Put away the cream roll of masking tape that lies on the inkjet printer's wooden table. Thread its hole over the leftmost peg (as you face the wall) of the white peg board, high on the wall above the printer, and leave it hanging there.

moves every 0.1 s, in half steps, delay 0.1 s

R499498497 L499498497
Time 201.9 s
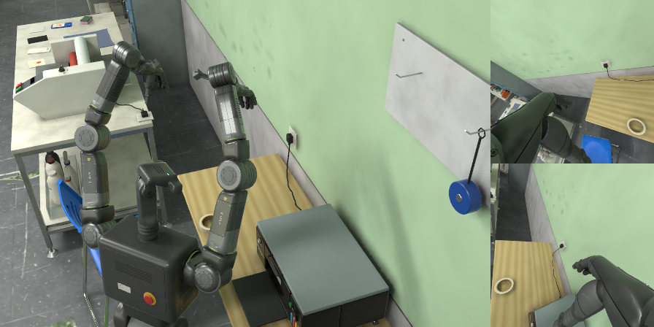C537 R484738638500600500546500589096t515488623i521606624m504606625r487607622l472604602e484749567 L411739678500600500455500411096t515512623i521394624m504394625r487393622l472396602e362751627

hold
Ri501500500r500489501l500498501
Ri502500500m501500500r500458494l502476507
Ri502500500m502500500r502437467l506446496
Rm502500500r503450448l507439468
Rr502477457l505462455
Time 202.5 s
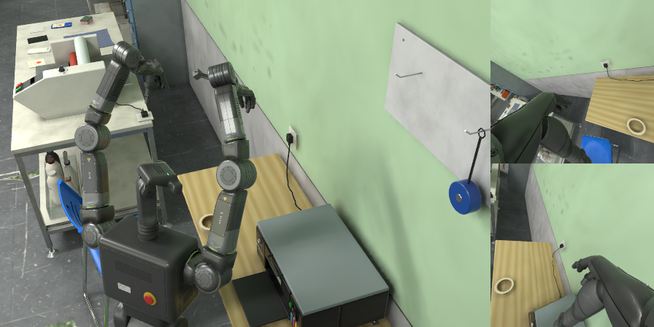C537 R484738638500600500546500589096t515488623i523605624m505606625r488550602l476562605e484749567 L411739678500600499455500411096t515512623i521394624m504394625r487393622l472396602e362751627

Rl501489465
Rl500500486
Ri500498501r500501495l500501494
R496512500t500506501i500491501m500494500
R485536506t500511501i500486501m500488500
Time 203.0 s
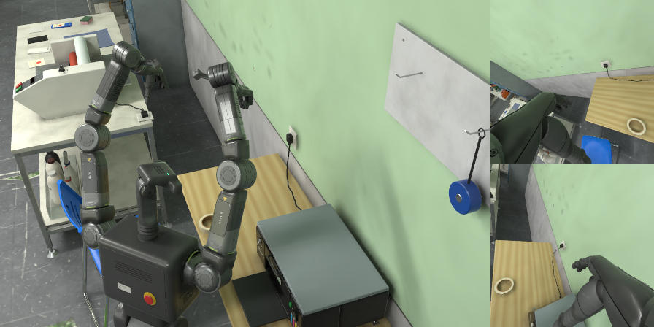C537 R484739638500600500546500589096t515488623i523604625m506606625r490540568l478539561e485749566 L411739678500600499455500411096t515512623i521394624m504394625r487393622l472396602e362751627

R473566515503500499500t500511501i501488500m500488500
R463590521t500512500i501490500m500488500
R455604523504498497500t500513500i500489500m500488500
R453606524504498497500t500512500i500488500m500488500
R452606526t500513500i500489500m500488500e530518503
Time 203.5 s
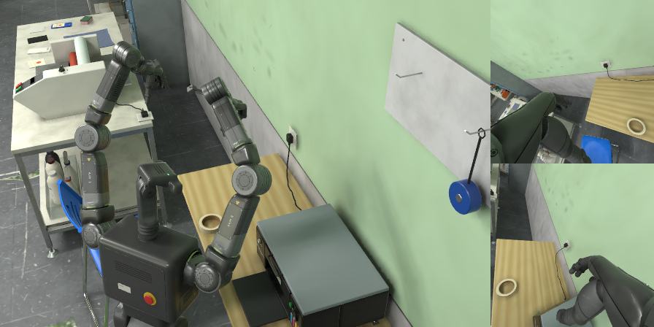C537 R476759644502600502545498589063t515507624i524584626m506586625r490540566l478539560e499753563 L411739678500600499455500411096t515512623i521394624m504394625r487393622l472396602e362751627

R452606526504500500500t500510500i500495500m500490500e520516509
R453608527t500503500i500496500m500495500e514516517
R454608525503498499500t500502500m500497500e507516524
R454606525503498499500i500497500l501500499
R453606527504500497500t500509499i499495499m500495499r500500498l501500498
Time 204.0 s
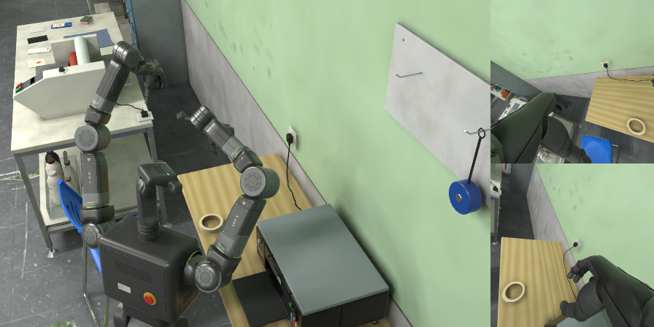C537 R464786651502600504544495589043t515517624i524575626m506575625r490540566l478539560e502757568 L411739678500600499455500411096t515512623i521394624m504394625r487393622l472396602e362751627

R454606525504500497500t500501500i500499500m500499500r500500499l501500500
R454606525t500500501i500502500r500500501
R457608524504498500500t500497500r500500501l500500501e480518544
R460610524t500499500m500501500
R464610519505500498500
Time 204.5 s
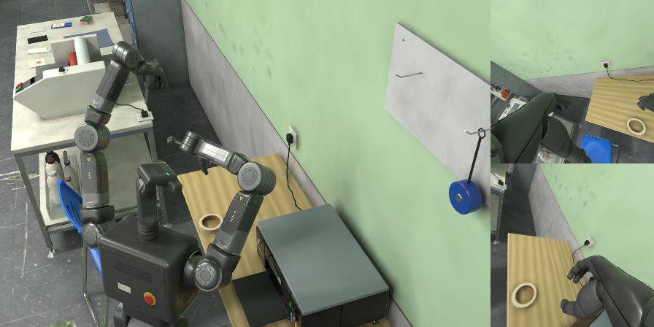C537 R454811657504600507544492589039t515519625i524574625m506574625r490540566l479539560e499761576 L411739678500600499455500411096t515512623i521394624m504394625r487393622l472396602e362751627

R468612517
R474616513503500499500
R480616512
R484616509e478540549
R488618505
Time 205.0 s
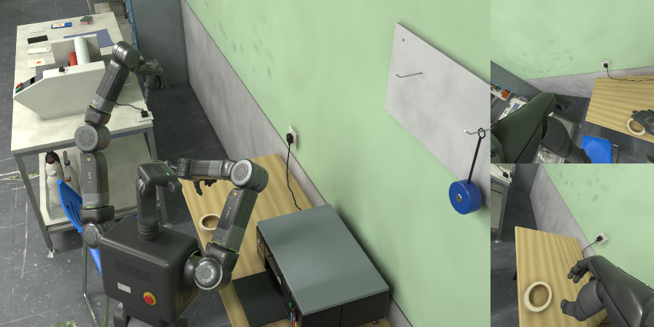C537 R446840662505599509544490589040t515519624i524575625m506574625r490540566l479539560e493769590 L411739678500600499455500411096t515512623i521394624m504394625r487393622l472396602e362751627

R493618501
R498618499e510586553
R501610498e524608552
R501598498e526606539
R501576498e517586527
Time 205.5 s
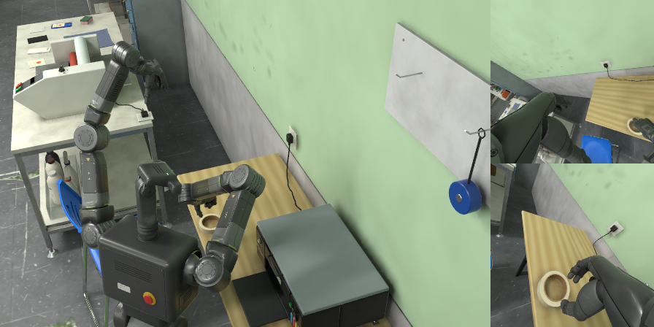C537 R444873663504599509544490589040t515519624i524575625m506574625r490540566l479539560e493792604 L411739678500600499455500411096t515512623i521394624m504394625r487393622l472396602e362751627

R501554498e511562517
R501530498
R500514496
hold
hold
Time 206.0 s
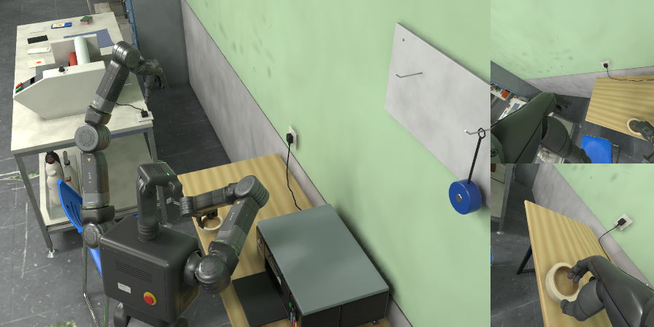C537 R444883663504599509544490589040t515519624i524575625m506574625r490540566l479539560e495800607 L411739678500600499455500411096t515512623i521394624m504394625r487393622l472396602e362751627

R501498498
hold
hold
R502496496
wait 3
R501510498t500501500
R501526498t500507499i500497499m500497499r500500499l500500499
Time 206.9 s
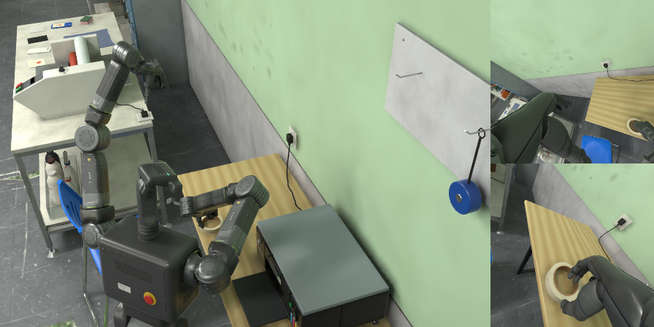C537 R445883663504599509544490589040t515519624i524575625m506574625r490540566l479539560e495800606 L411739678500600499455500411096t515512623i521394624m504394625r487393622l472396602e362751627

R502542496t500503500i500498500m500498500r500500499l500500499e504546509
R502546496t500504500i500496500m500496500r500501500l501500500e510558508
R502540496i500497500r500500501e509550505
R501526498t500505499r500500499
Rt501513497i499495499m500495498r500500497l500500498
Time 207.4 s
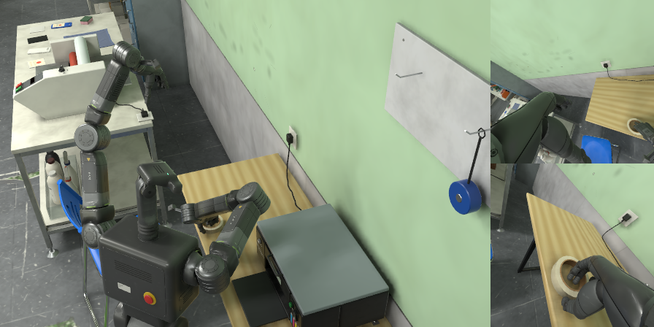C537 R445893663504599509544490589031t515524624i524570625m506570625r490540566l479539560e496810608 L411739678500600499455500411096t515512623i521394624m504394625r487393622l472396602e361751627

Rt500501500i500500501m500499500r499500500l499500500
Rt500505499i500497499m500497499r500500499l500500499
R501498498t501513496i500492498m500492498r500501498l500501498
Rt503526490i499485496m500486495r500500497l501501497
Rt499492502i500499501m500499502r500500502l500500502
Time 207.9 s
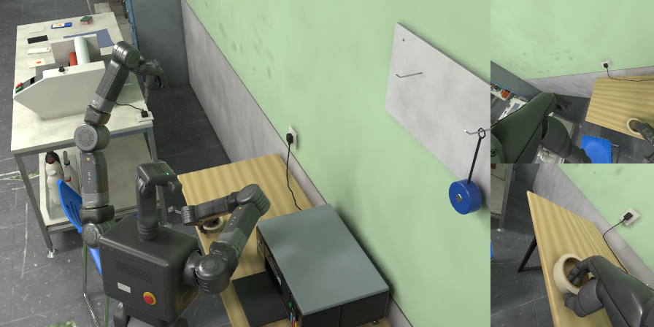C537 R445894663504599509544490589011t516537621i523563624m506563623r490541563l479540557e496811608 L411739678500600499455500411096t515512623i521394624m504394625r487393622l472396602e361751627

Rt499497502i500502501m500501501l500499502
Rt501511497i499496499m500495499r500501500l501500500
Rt503529488i498487495m499487494r500500497l501500497
Rt503528487i498486495m499486494r500500497
Ri498485495m499486494r500500497l500500498
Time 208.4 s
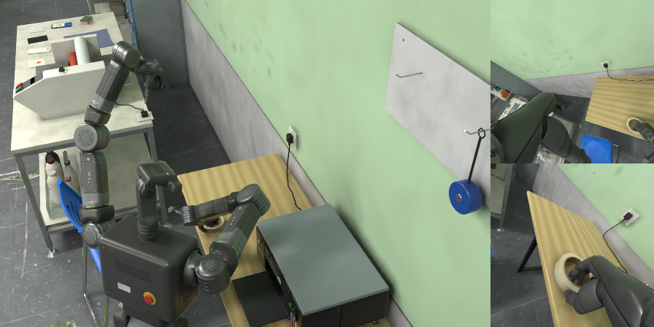C537 R445894663504599509544490589008t516539622i523562624m506561624r490540563l479539557e496811608 L411739678500600499455500411096t515512623i521394624m504394625r487393622l472396602e361751627

Rt503525488r500500497l500500498
Ri499485495m500486494l501501498
Rr500501497l501501498
hold
Rr500501497l500500498
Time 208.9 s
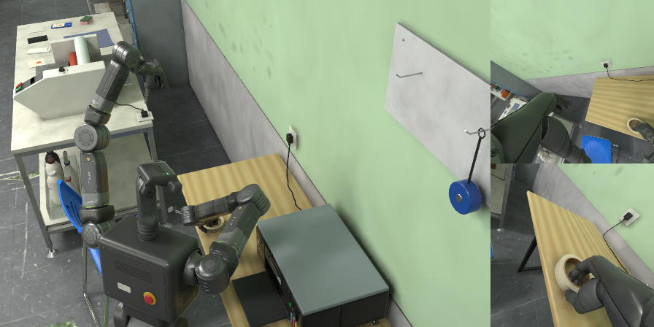C537 R445894663504599509544490589007t516539622i523561624m507560624r490541559l479540554e496811608 L411739678500600499455500411096t515512623i521394624m504394625r487393622l472396602e361751627

E492493
E470473
Rt503526487r499501499l500501499 E445450
E430437
E439446
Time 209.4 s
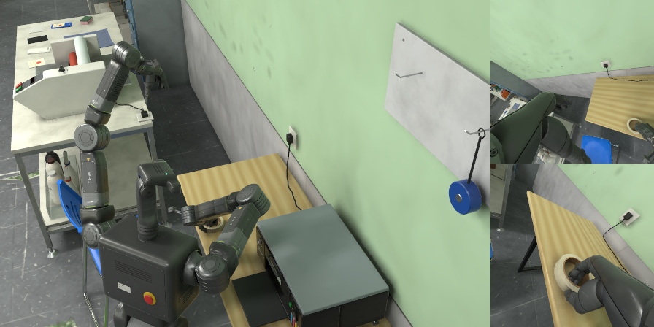C537 R445894663504599509544490589007t516539622i524561624m507560624r490542557l479541551e496811608 L411739678500600499455500411096t515512623i521394624m504394625r487393622l472396602e361751627

hold
hold
hold
hold
hold
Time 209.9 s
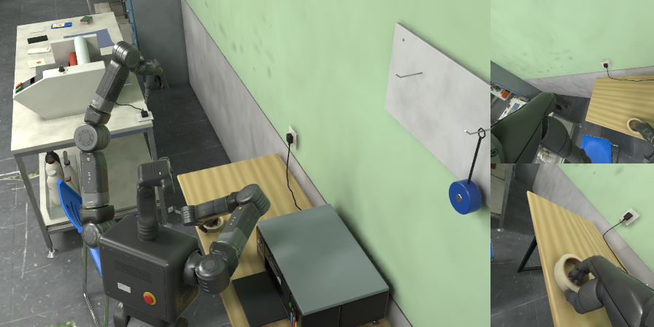C537 R445894663504599509544490589007t516539622i524561624m507560624r490542556l478541551e496811608 L411739678500600499455500411096t515512623i521394624m504394625r487393622l472396602e361751627

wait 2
R500476498
R500450498
R500414498
R501392496
R505376495
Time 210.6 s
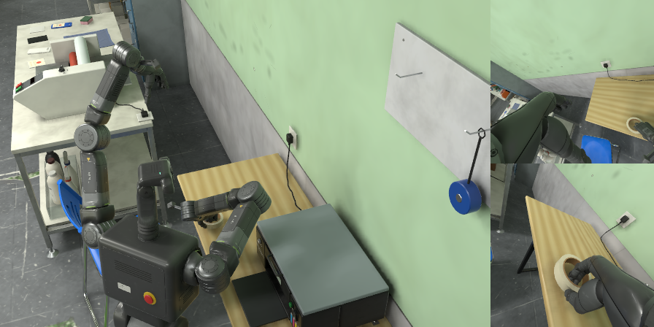C537 R445883663504599509544490589007t516539622i524561624m507560624r490542556l478541551e498802606 L411739678500600499455500411096t515512623i521394624m504394625r487393622l472396602e361751627

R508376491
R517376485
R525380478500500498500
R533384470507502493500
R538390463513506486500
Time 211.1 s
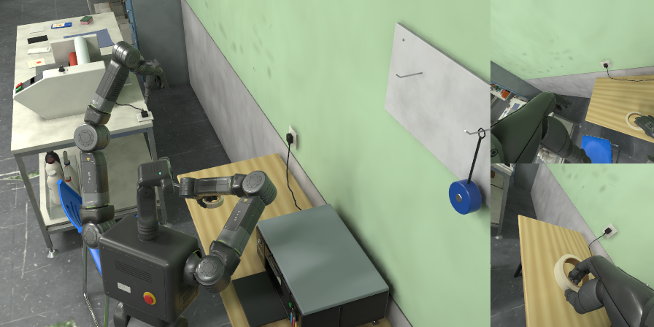C537 R448855661505599510544489589007t516539622i524561624m508560624r490542556l478541551e502788598 L411739678500600499455500411096t515512623i521394624m504394625r487393622l472396602e361751627

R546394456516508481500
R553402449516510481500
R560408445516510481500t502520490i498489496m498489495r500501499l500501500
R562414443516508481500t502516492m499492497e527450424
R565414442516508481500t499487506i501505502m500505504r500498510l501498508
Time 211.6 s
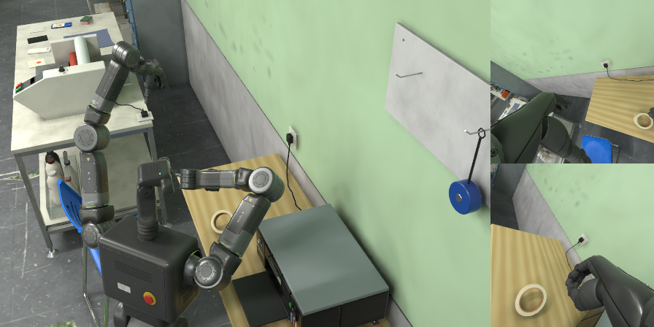C537 R460830650519596522547472584000t516550618i523556623m506553621r490542556l478542551e508773583 L411739678500600499455500411096t515512623i521394624m504394625r487393622l472396602e361751627

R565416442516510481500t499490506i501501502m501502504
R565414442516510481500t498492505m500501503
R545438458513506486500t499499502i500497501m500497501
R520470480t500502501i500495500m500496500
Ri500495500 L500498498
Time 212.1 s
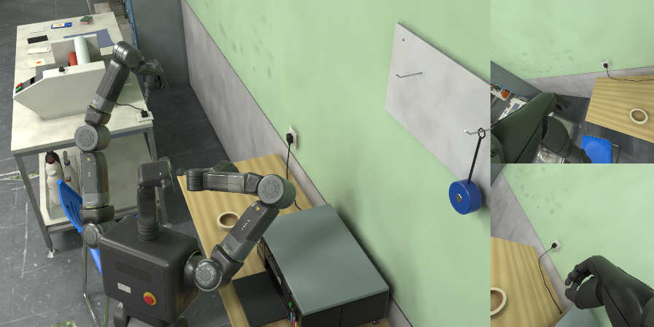C537 R476809637535588533546453575000t515541624i524558626m506553625r490540566l479539559e515765563 L411738678500600499455500411096t515512623i521394624m504394625r487393622l472396602e362751627

Ri500494500
R498502502t500507498i499498499m500497499
R496516509497500504500t500500498i500504499m500503499
R491536523495498507500t500487500i501514501m500514500 L499498496
R486560540489498512500t500480500i501516501m500517500
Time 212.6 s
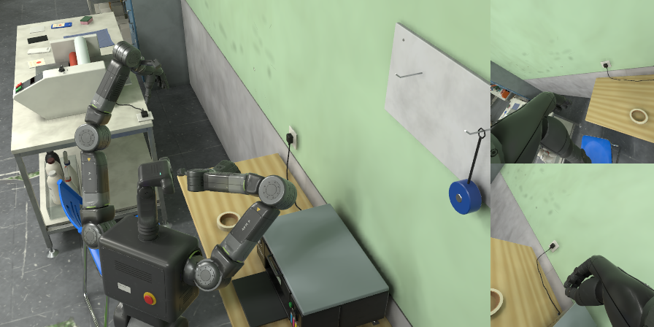C537 R476810638535588532546454575000t515543624i523553625m506552625r490540566l479539559e515765564 L411739678500600499455500411096t515512623i521394624m504394625r487393622l472396602e362751627

R480578551487498516500t500479501i500517500m500519501
R478586557486498518500t500487500m500511500
R478586557486496518500
R480586557486496518500
R481586555486498518500
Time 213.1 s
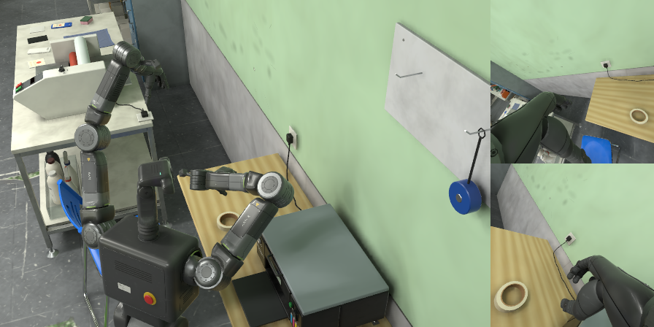C537 R471829650523595523550469581039t515520625i524574626m507574625r490540566l479539559e514774578 L411739679500600499455500411096t515512623i521394624m504394625r487393622l472396602e361751627

R481588553486498518500
R482590549487498516500e488554549
R485594544489498514500e491556543
R489598535491498513500e492558539
R492600521
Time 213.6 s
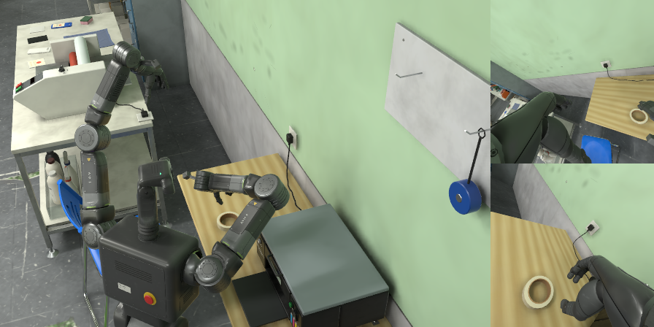C537 R466855664508599510552488585040t515519625i524575625m507574625r490540566l479539559e511791593 L411739678500600499455500411096t515512623i521394624m504394625r487393622l472396602e361751627

R496602511
R497592505
R500578500
R500558498
R501542496
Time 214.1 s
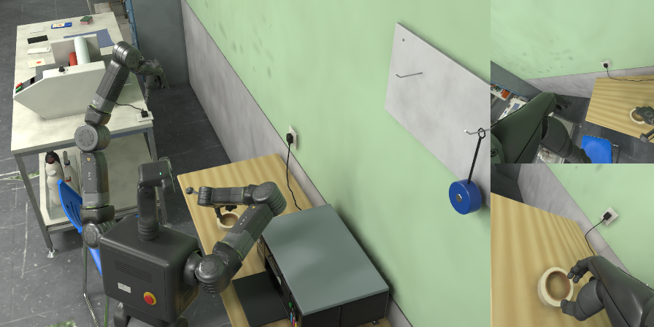C537 R465877667506599508552490585040t515519625i524575625m507574625r490540566l479539559e509802599 L411739678500600499455500411096t515512623i521394624m504394625r487393622l472396602e361751627

R500522498
hold
hold
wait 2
R493508495t500501500i500499500
R487522493t500507499i499497499m500497499r500500499
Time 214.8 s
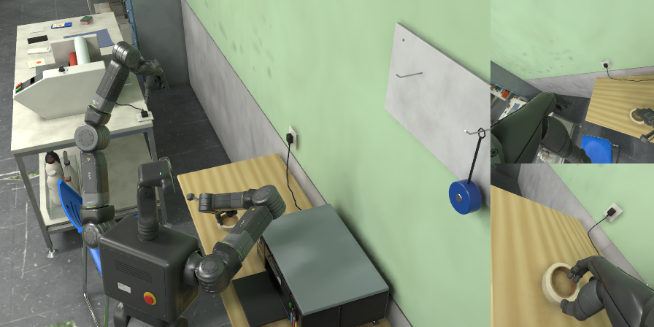C537 R465883667506599509552489585040t515519625i524575625m507574625r490540566l479539559e509806600 L411739678500600499455500411096t515512623i521394624m504394625r487393622l472396602e361751627

R487542493t500503500i500497500m500498500r501500500
R495550497t500504500i500498500
R498544498t501512497i500494499m500494498r500500498l500500499
R500528498t500501500i500497500m500497500r499500500l500500501
R500512498t500507498i499496499m500496499r500500499l500500499
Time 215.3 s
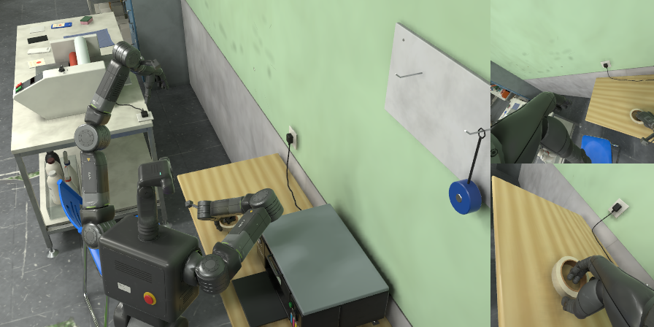C537 R463893666506599509552490585025t516529623i524569625m506569624r490540565l479539559e507813603 L411739678500600499455500411096t515512623i521394624m504394625r487393622l472396602e361751627

Rt501514496i499493498m499493498r500500497l500500497
Rt501515496i499492498m499492498r500500497l501500497
R500500498t502521492i499489497m499490496r500500497l501500498
Rt502522491i499488497m500488496r500500497l501501498
Rt502523490i499486496m500487495l500500498
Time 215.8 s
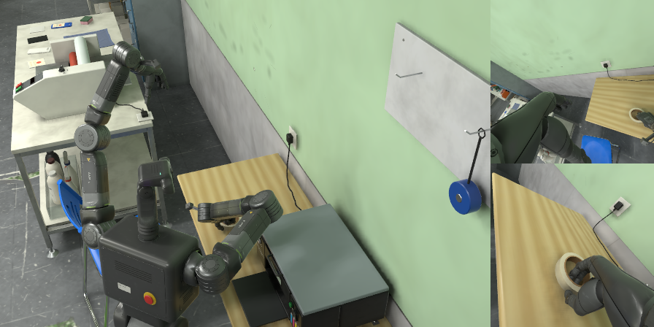C537 R463895666506599509552489585012t516537621i523564624m506564623r490540562l479540556e507813603 L411739678500600499455500411096t515512623i521394624m504394625r487393622l472396602e361751627

Rt502523490r500500497l500500498
Rt502524489i498485495m499486495r500501497l500500498
Rt503525488l500501498
Rt503526488i498485495m499486494r500501498l500501498
R500488498
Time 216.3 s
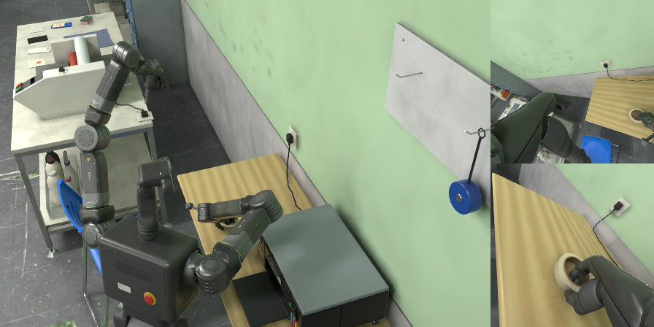C537 R463894666506599509552489585010t516538622i523562624m506562624r490541558l479540553e507813603 L411739678500600499455500411096t515512623i521394624m504394625r487393622l472396602e361751627

R500468498
R500436498r499501499l500501499
R500404498
R503384496
R505378495
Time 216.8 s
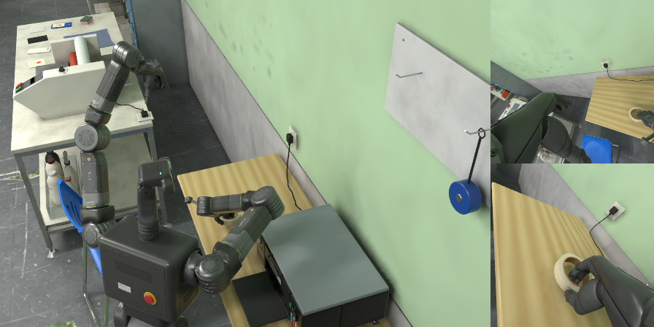C537 R463881666506599509552489585009t516538622i523562624m506562624r490542556l478542551e509803599 L411739678500600499455500411096t515512623i521394624m504394625r487393622l472396602e361751627

R510380490
R515380485e514432460
R521384476503500496500e515432454
R529386467508504491500
R535392458513506486500
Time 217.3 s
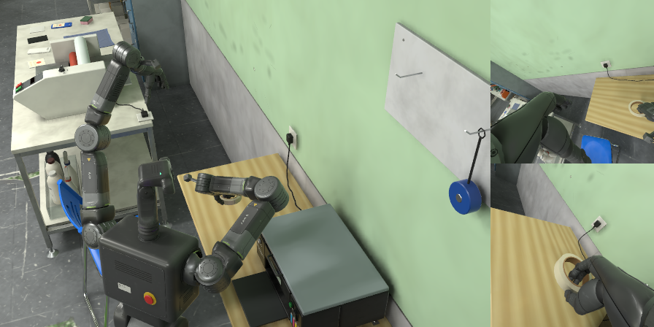C537 R466851663507599510552488585009t516538622i523562624m506562624r490542556l478542551e512786589 L411739678500600499455499411096t515512623i521394624m504394625r487393622l472396602e362751627

R540398453514508482500
R545404450514508480500
R552408445516508481500
R555414442516508481500
R555414438516508481500
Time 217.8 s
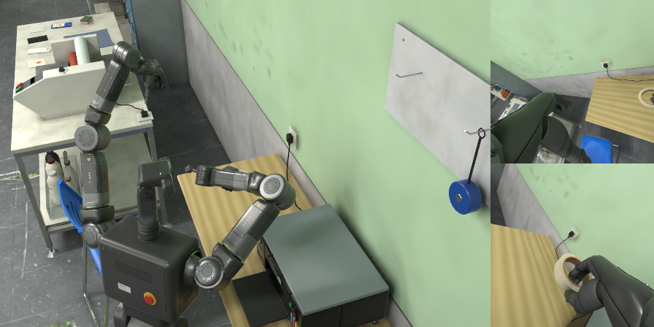C537 R478827651523595522554469578009t516538622i523562624m506562624r490542556l478542551e518774573 L411739678500600499455500411096t515512623i521394624m504394625r487393622l472396602e362751627

R555414440514508480500e520466420
R555412440514508480500
R555414440514508480500
R555414440516508481500
R555416440516508481500
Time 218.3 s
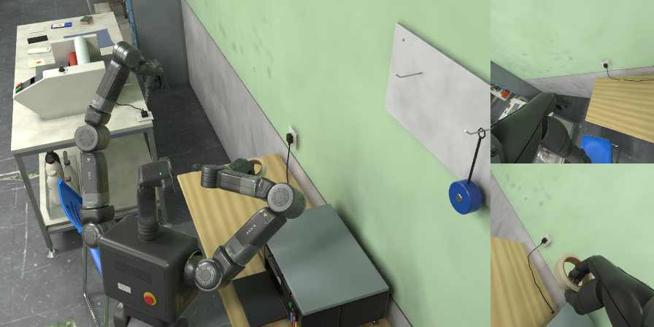C537 R491807638538587531552452570009t516538622i523562624m506562624r490542556l478542551e522769556 L411739678500600499455500411096t515512623i521394624m504394625r487393622l472396602e361751627

R555416440516508481500
R555414440514508480500
R553412439514508480500e524522433
R553414439516508481500e526530442
R555416442516508481500e528540451
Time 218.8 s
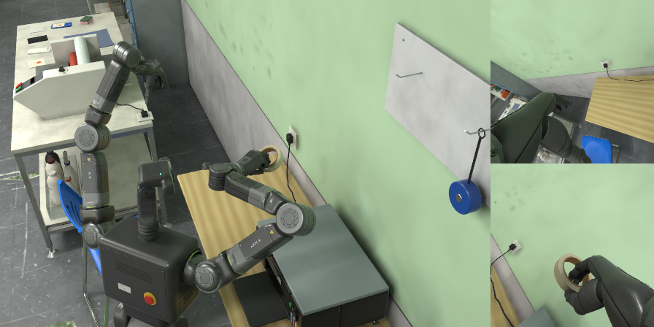C537 R506786623554575539547435560009t516538622i523562624m506562624r490542556l478542551e527770537 L411739678500600499455500411096t515512623i521394624m504394625r487393622l472396602e362751627

R555414442516508481500e524538452
R555416442516508481500e524542460
R553414441516508481500e523542468
R555416442516508481500e520544469
R555416442516508481500e516540471
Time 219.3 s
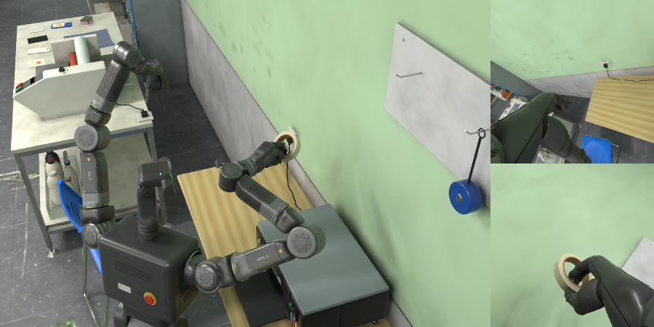C537 R522762607569558545538420545009t516538622i523562624m506562624r490542556l478542551e535783524 L411738678500600500455500411096t515512623i521394624m504394625r487393622l472396602e361751628

R554416444516508481500e514536472
R555414442516508481500e510532471
R555416442516508481500e511534478
R553414441516508481500
R554418444516508481500
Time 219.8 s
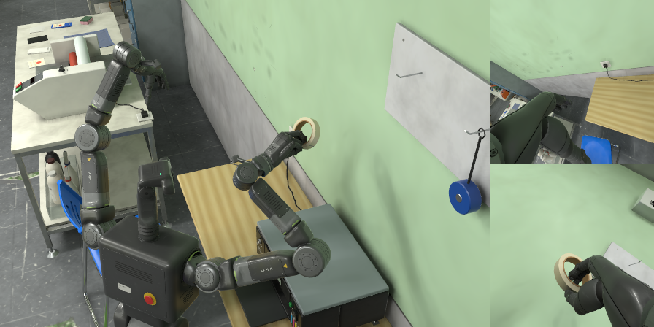C537 R537741593579540546527409532009t516538622i523562624m506562624r490542556l478542551e538791518 L411739678500600499455500411096t515512623i521394624m504394625r487393622l472396602e362751627

R554416444516508479500
R552416443516508479500
R552416443516508481500e503514495
R552414443516508481500
R554416446516508481500
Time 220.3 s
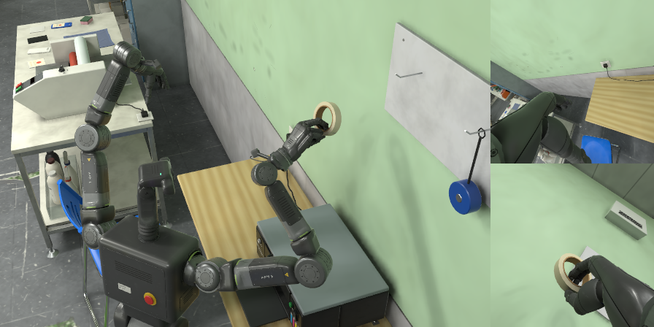C537 R552719578587520544513402517009t516538622i523562624m506562624r490542556l478542551e538795515 L411739678500600500455500411096t515512623i521394624m504394625r487393622l472396602e362751627

R554416446516508481500
R554416444516508481500
R552416443516508479500
R549420447516508481500
R544428454514506482500
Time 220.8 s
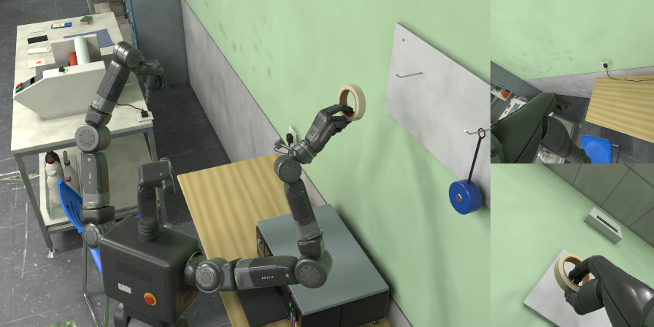C537 R565700566592502540500400505009t516538622i523562624m506562624r490542556l478542551e538794515 L411738678500600500455500411096t515512623i521394624m504394625r487393622l472396602e362751627

R536438462511506486500
R528452471509504487500
R516468481506504491500
hold
hold
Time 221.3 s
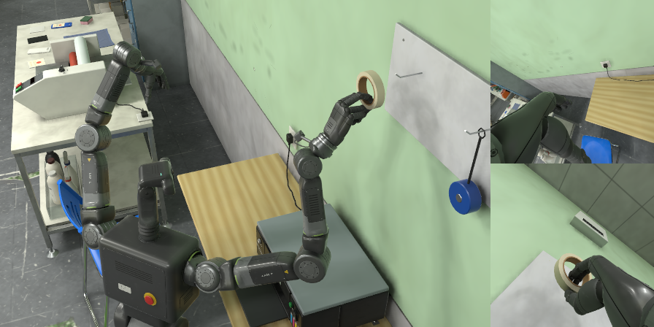C537 R575686556593488535488401497009t516538622i523562624m506562624r490542556l478542551e537790517 L411739678500600500455500411096t515512623i521394624m504394625r487393622l472396602e362751627

hold
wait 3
R494496501
R491496502
hold
hold
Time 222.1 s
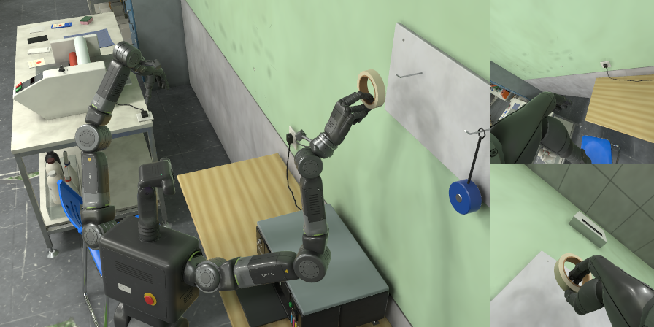C537 R575685556593488535488401496009t516538622i523562624m506562624r490542556l478542551e537790517 L411739678500600500455500411096t515512623i521394624m504394625r487393622l472396602e362751627

hold
R506488491
R515478485502500498500
R529468479503502496500
R538464483501502494500
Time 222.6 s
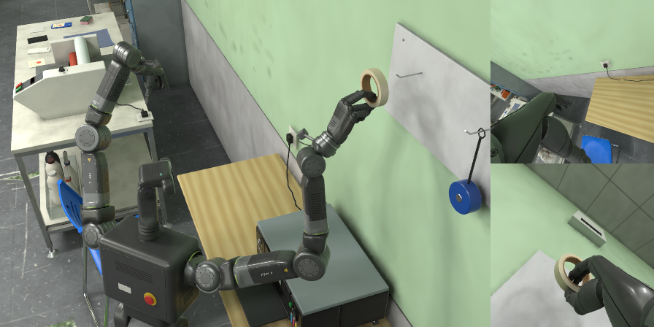C537 R578682554593487535487401496009t516538622i523562624m506562624r490542556l478542551e536788518 L411739678500600500455500411096t515512623i521394624m504394625r487393622l472396602e362751627

R549470489501502496500
R555482501
R558492514
R559498520
R555504519
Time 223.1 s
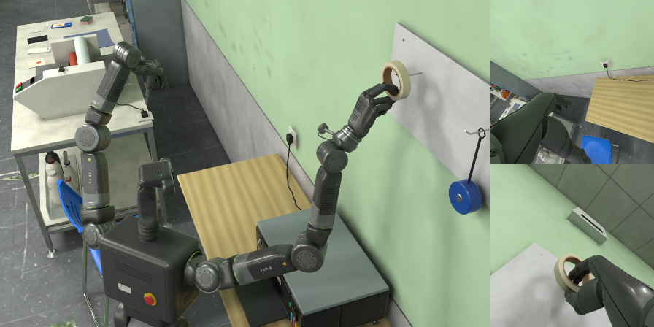C537 R591678554593485534486401495009t516538622i523562624m506562624r490542556l478542551e535784521 L411739678500600500455500411096t515512623i521394624m504394625r487393622l472396602e362751627

R550510516
R532518513
R513524505
R500522498
R496516497
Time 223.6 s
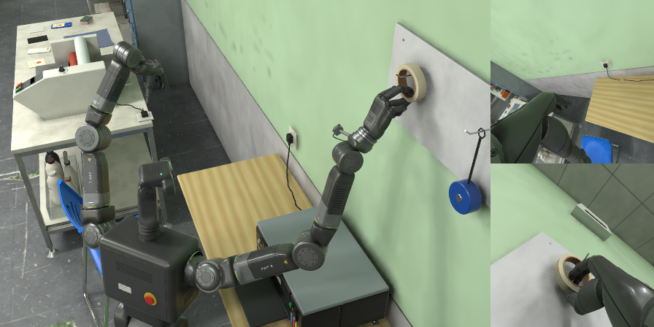C537 R600683557593485534486401495009t516538622i523562624m506562624r490542556l478542551e536785524 L411739678500600499455500411096t515512623i521394624m504394625r487393622l472396602e362751627

R494508499
hold
Rt504526488i498484494m499486494r500501500
hold
hold
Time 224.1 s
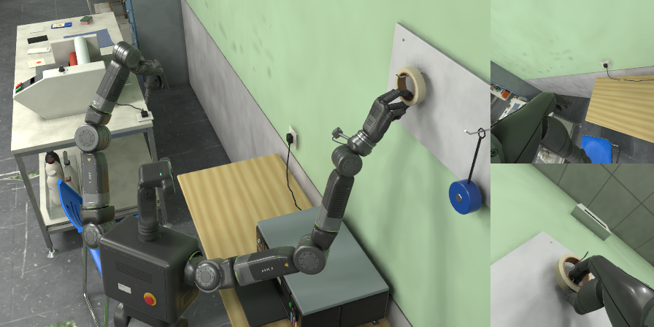C537 R600685557593485534486401495009t516538622i523562625m506563624r490542556l478542551e537788522 L411739678500600500455500411096t515512623i521394624m504394625r487393622l472396602e362751627

Rt502513495i499492497m500492497 L498498500
Rt499500500i499500500m500499500r500499500
Rt500499500i500501500m500501500
Rt500499500i500501500m500502500
R494496501500500498500t500499500i500502500m500502500
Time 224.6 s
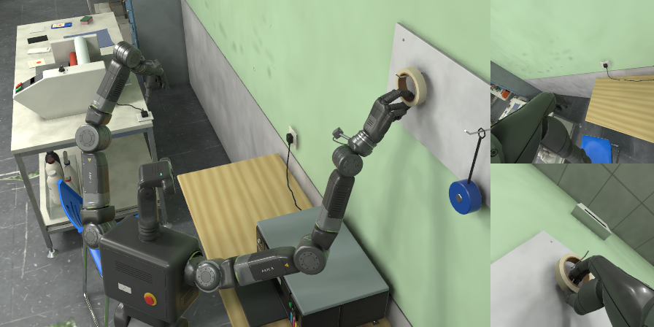C537 R601685557593485534486401495014t516535623i523564625m506564625r490542556l478542551e537788522 L411738678500600500455500411096t515512623i521394624m504394625r487393622l472396602e362751627

Rt500499500i500503500m500503500
Rt500498499i500503500
Ri500501500m500500499
Rt500499499i500499500
Rm500499500
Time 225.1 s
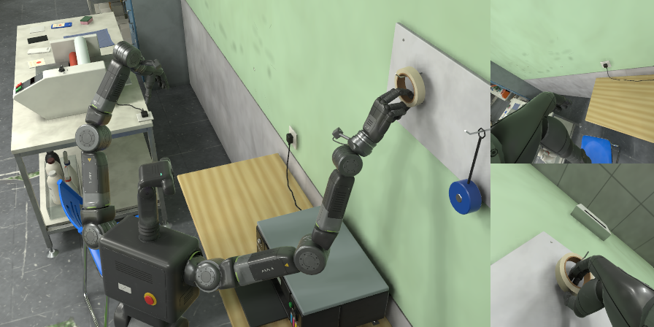C537 R600685557593484534485401495019t516533622i523567625m506566624r490542556l478542551e537788522 L411738678500600500455500411096t515512623i521394624m504394625r487393622l472396602e362751627

R489496496t500493501i500503500m500503501r500499502l500499501
R477496491t499492502i500504500m500504501r500499506l501498505e499504484
R454498485t499490502i500507501m500507501l500498504
R429500478l501498504
R412508472t500494500i500505500m500505500r500500502l501498503
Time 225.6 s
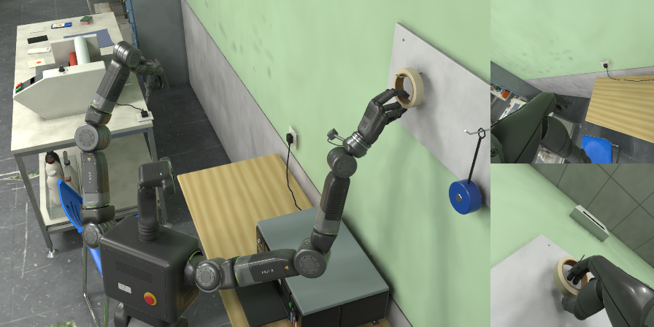C537 R592685555593484534485401495035t515522624i523572626m506572625r490541562l478539555e537790518 L411738678500600500455500411096t515512623i521394624m504394625r487393622l472396602e361751628

R408516471t500496500r500500502
R412530472t500496500i500503500m500503500r500500502l500500502
R420540474r500500502
R433542478t500498500i500502500m500502500r500500502
R448534485l500501501
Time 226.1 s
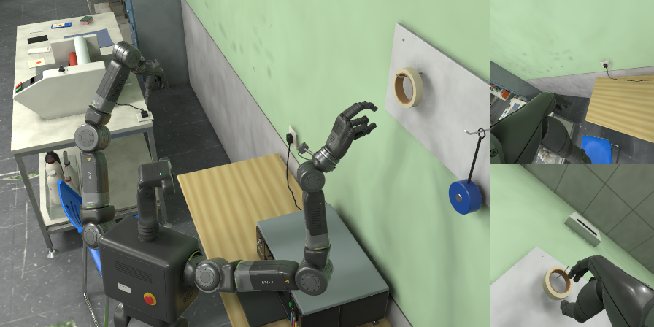C537 R572693548593484533485401495044t515517624i523576626m506576625r490540565l478538558e538799510 L411738678500600500455500411096t515512623i521394624m504394625r487393622l472396602e361751628

R467520491r500500501
R482508496
hold
hold
hold
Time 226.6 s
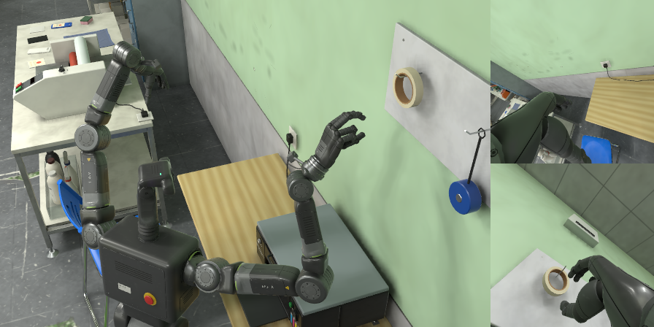C537 R568696547593484534485401495045t515517624i523577625m506577625r490540566l478539559e538802508 L411738678500600500455500411096t515512623i521394624m504394625r487393622l472396602e361751627

R498496502
hold
hold
hold
hold
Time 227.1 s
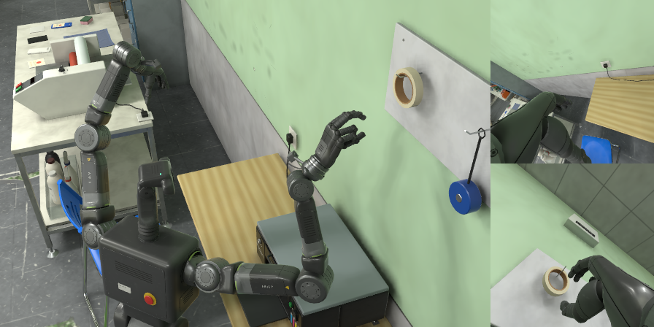C537 R568696547593484534485401495045t515517624i523577625m506577625r490540566l478539559e538801508 L411738678500600500455500411096t515512623i521394624m504394625r487393622l472396602e361751628

hold
hold
hold
hold
hold
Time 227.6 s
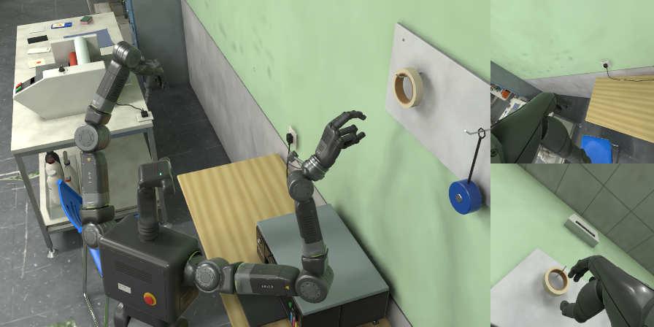C537 R568696547593484534485401495045t515517624i523577625m506577625r490540566l478539559e538801508 L411738678500600500455500411096t515512623i521394624m504394625r487393622l472396602e361751628

done
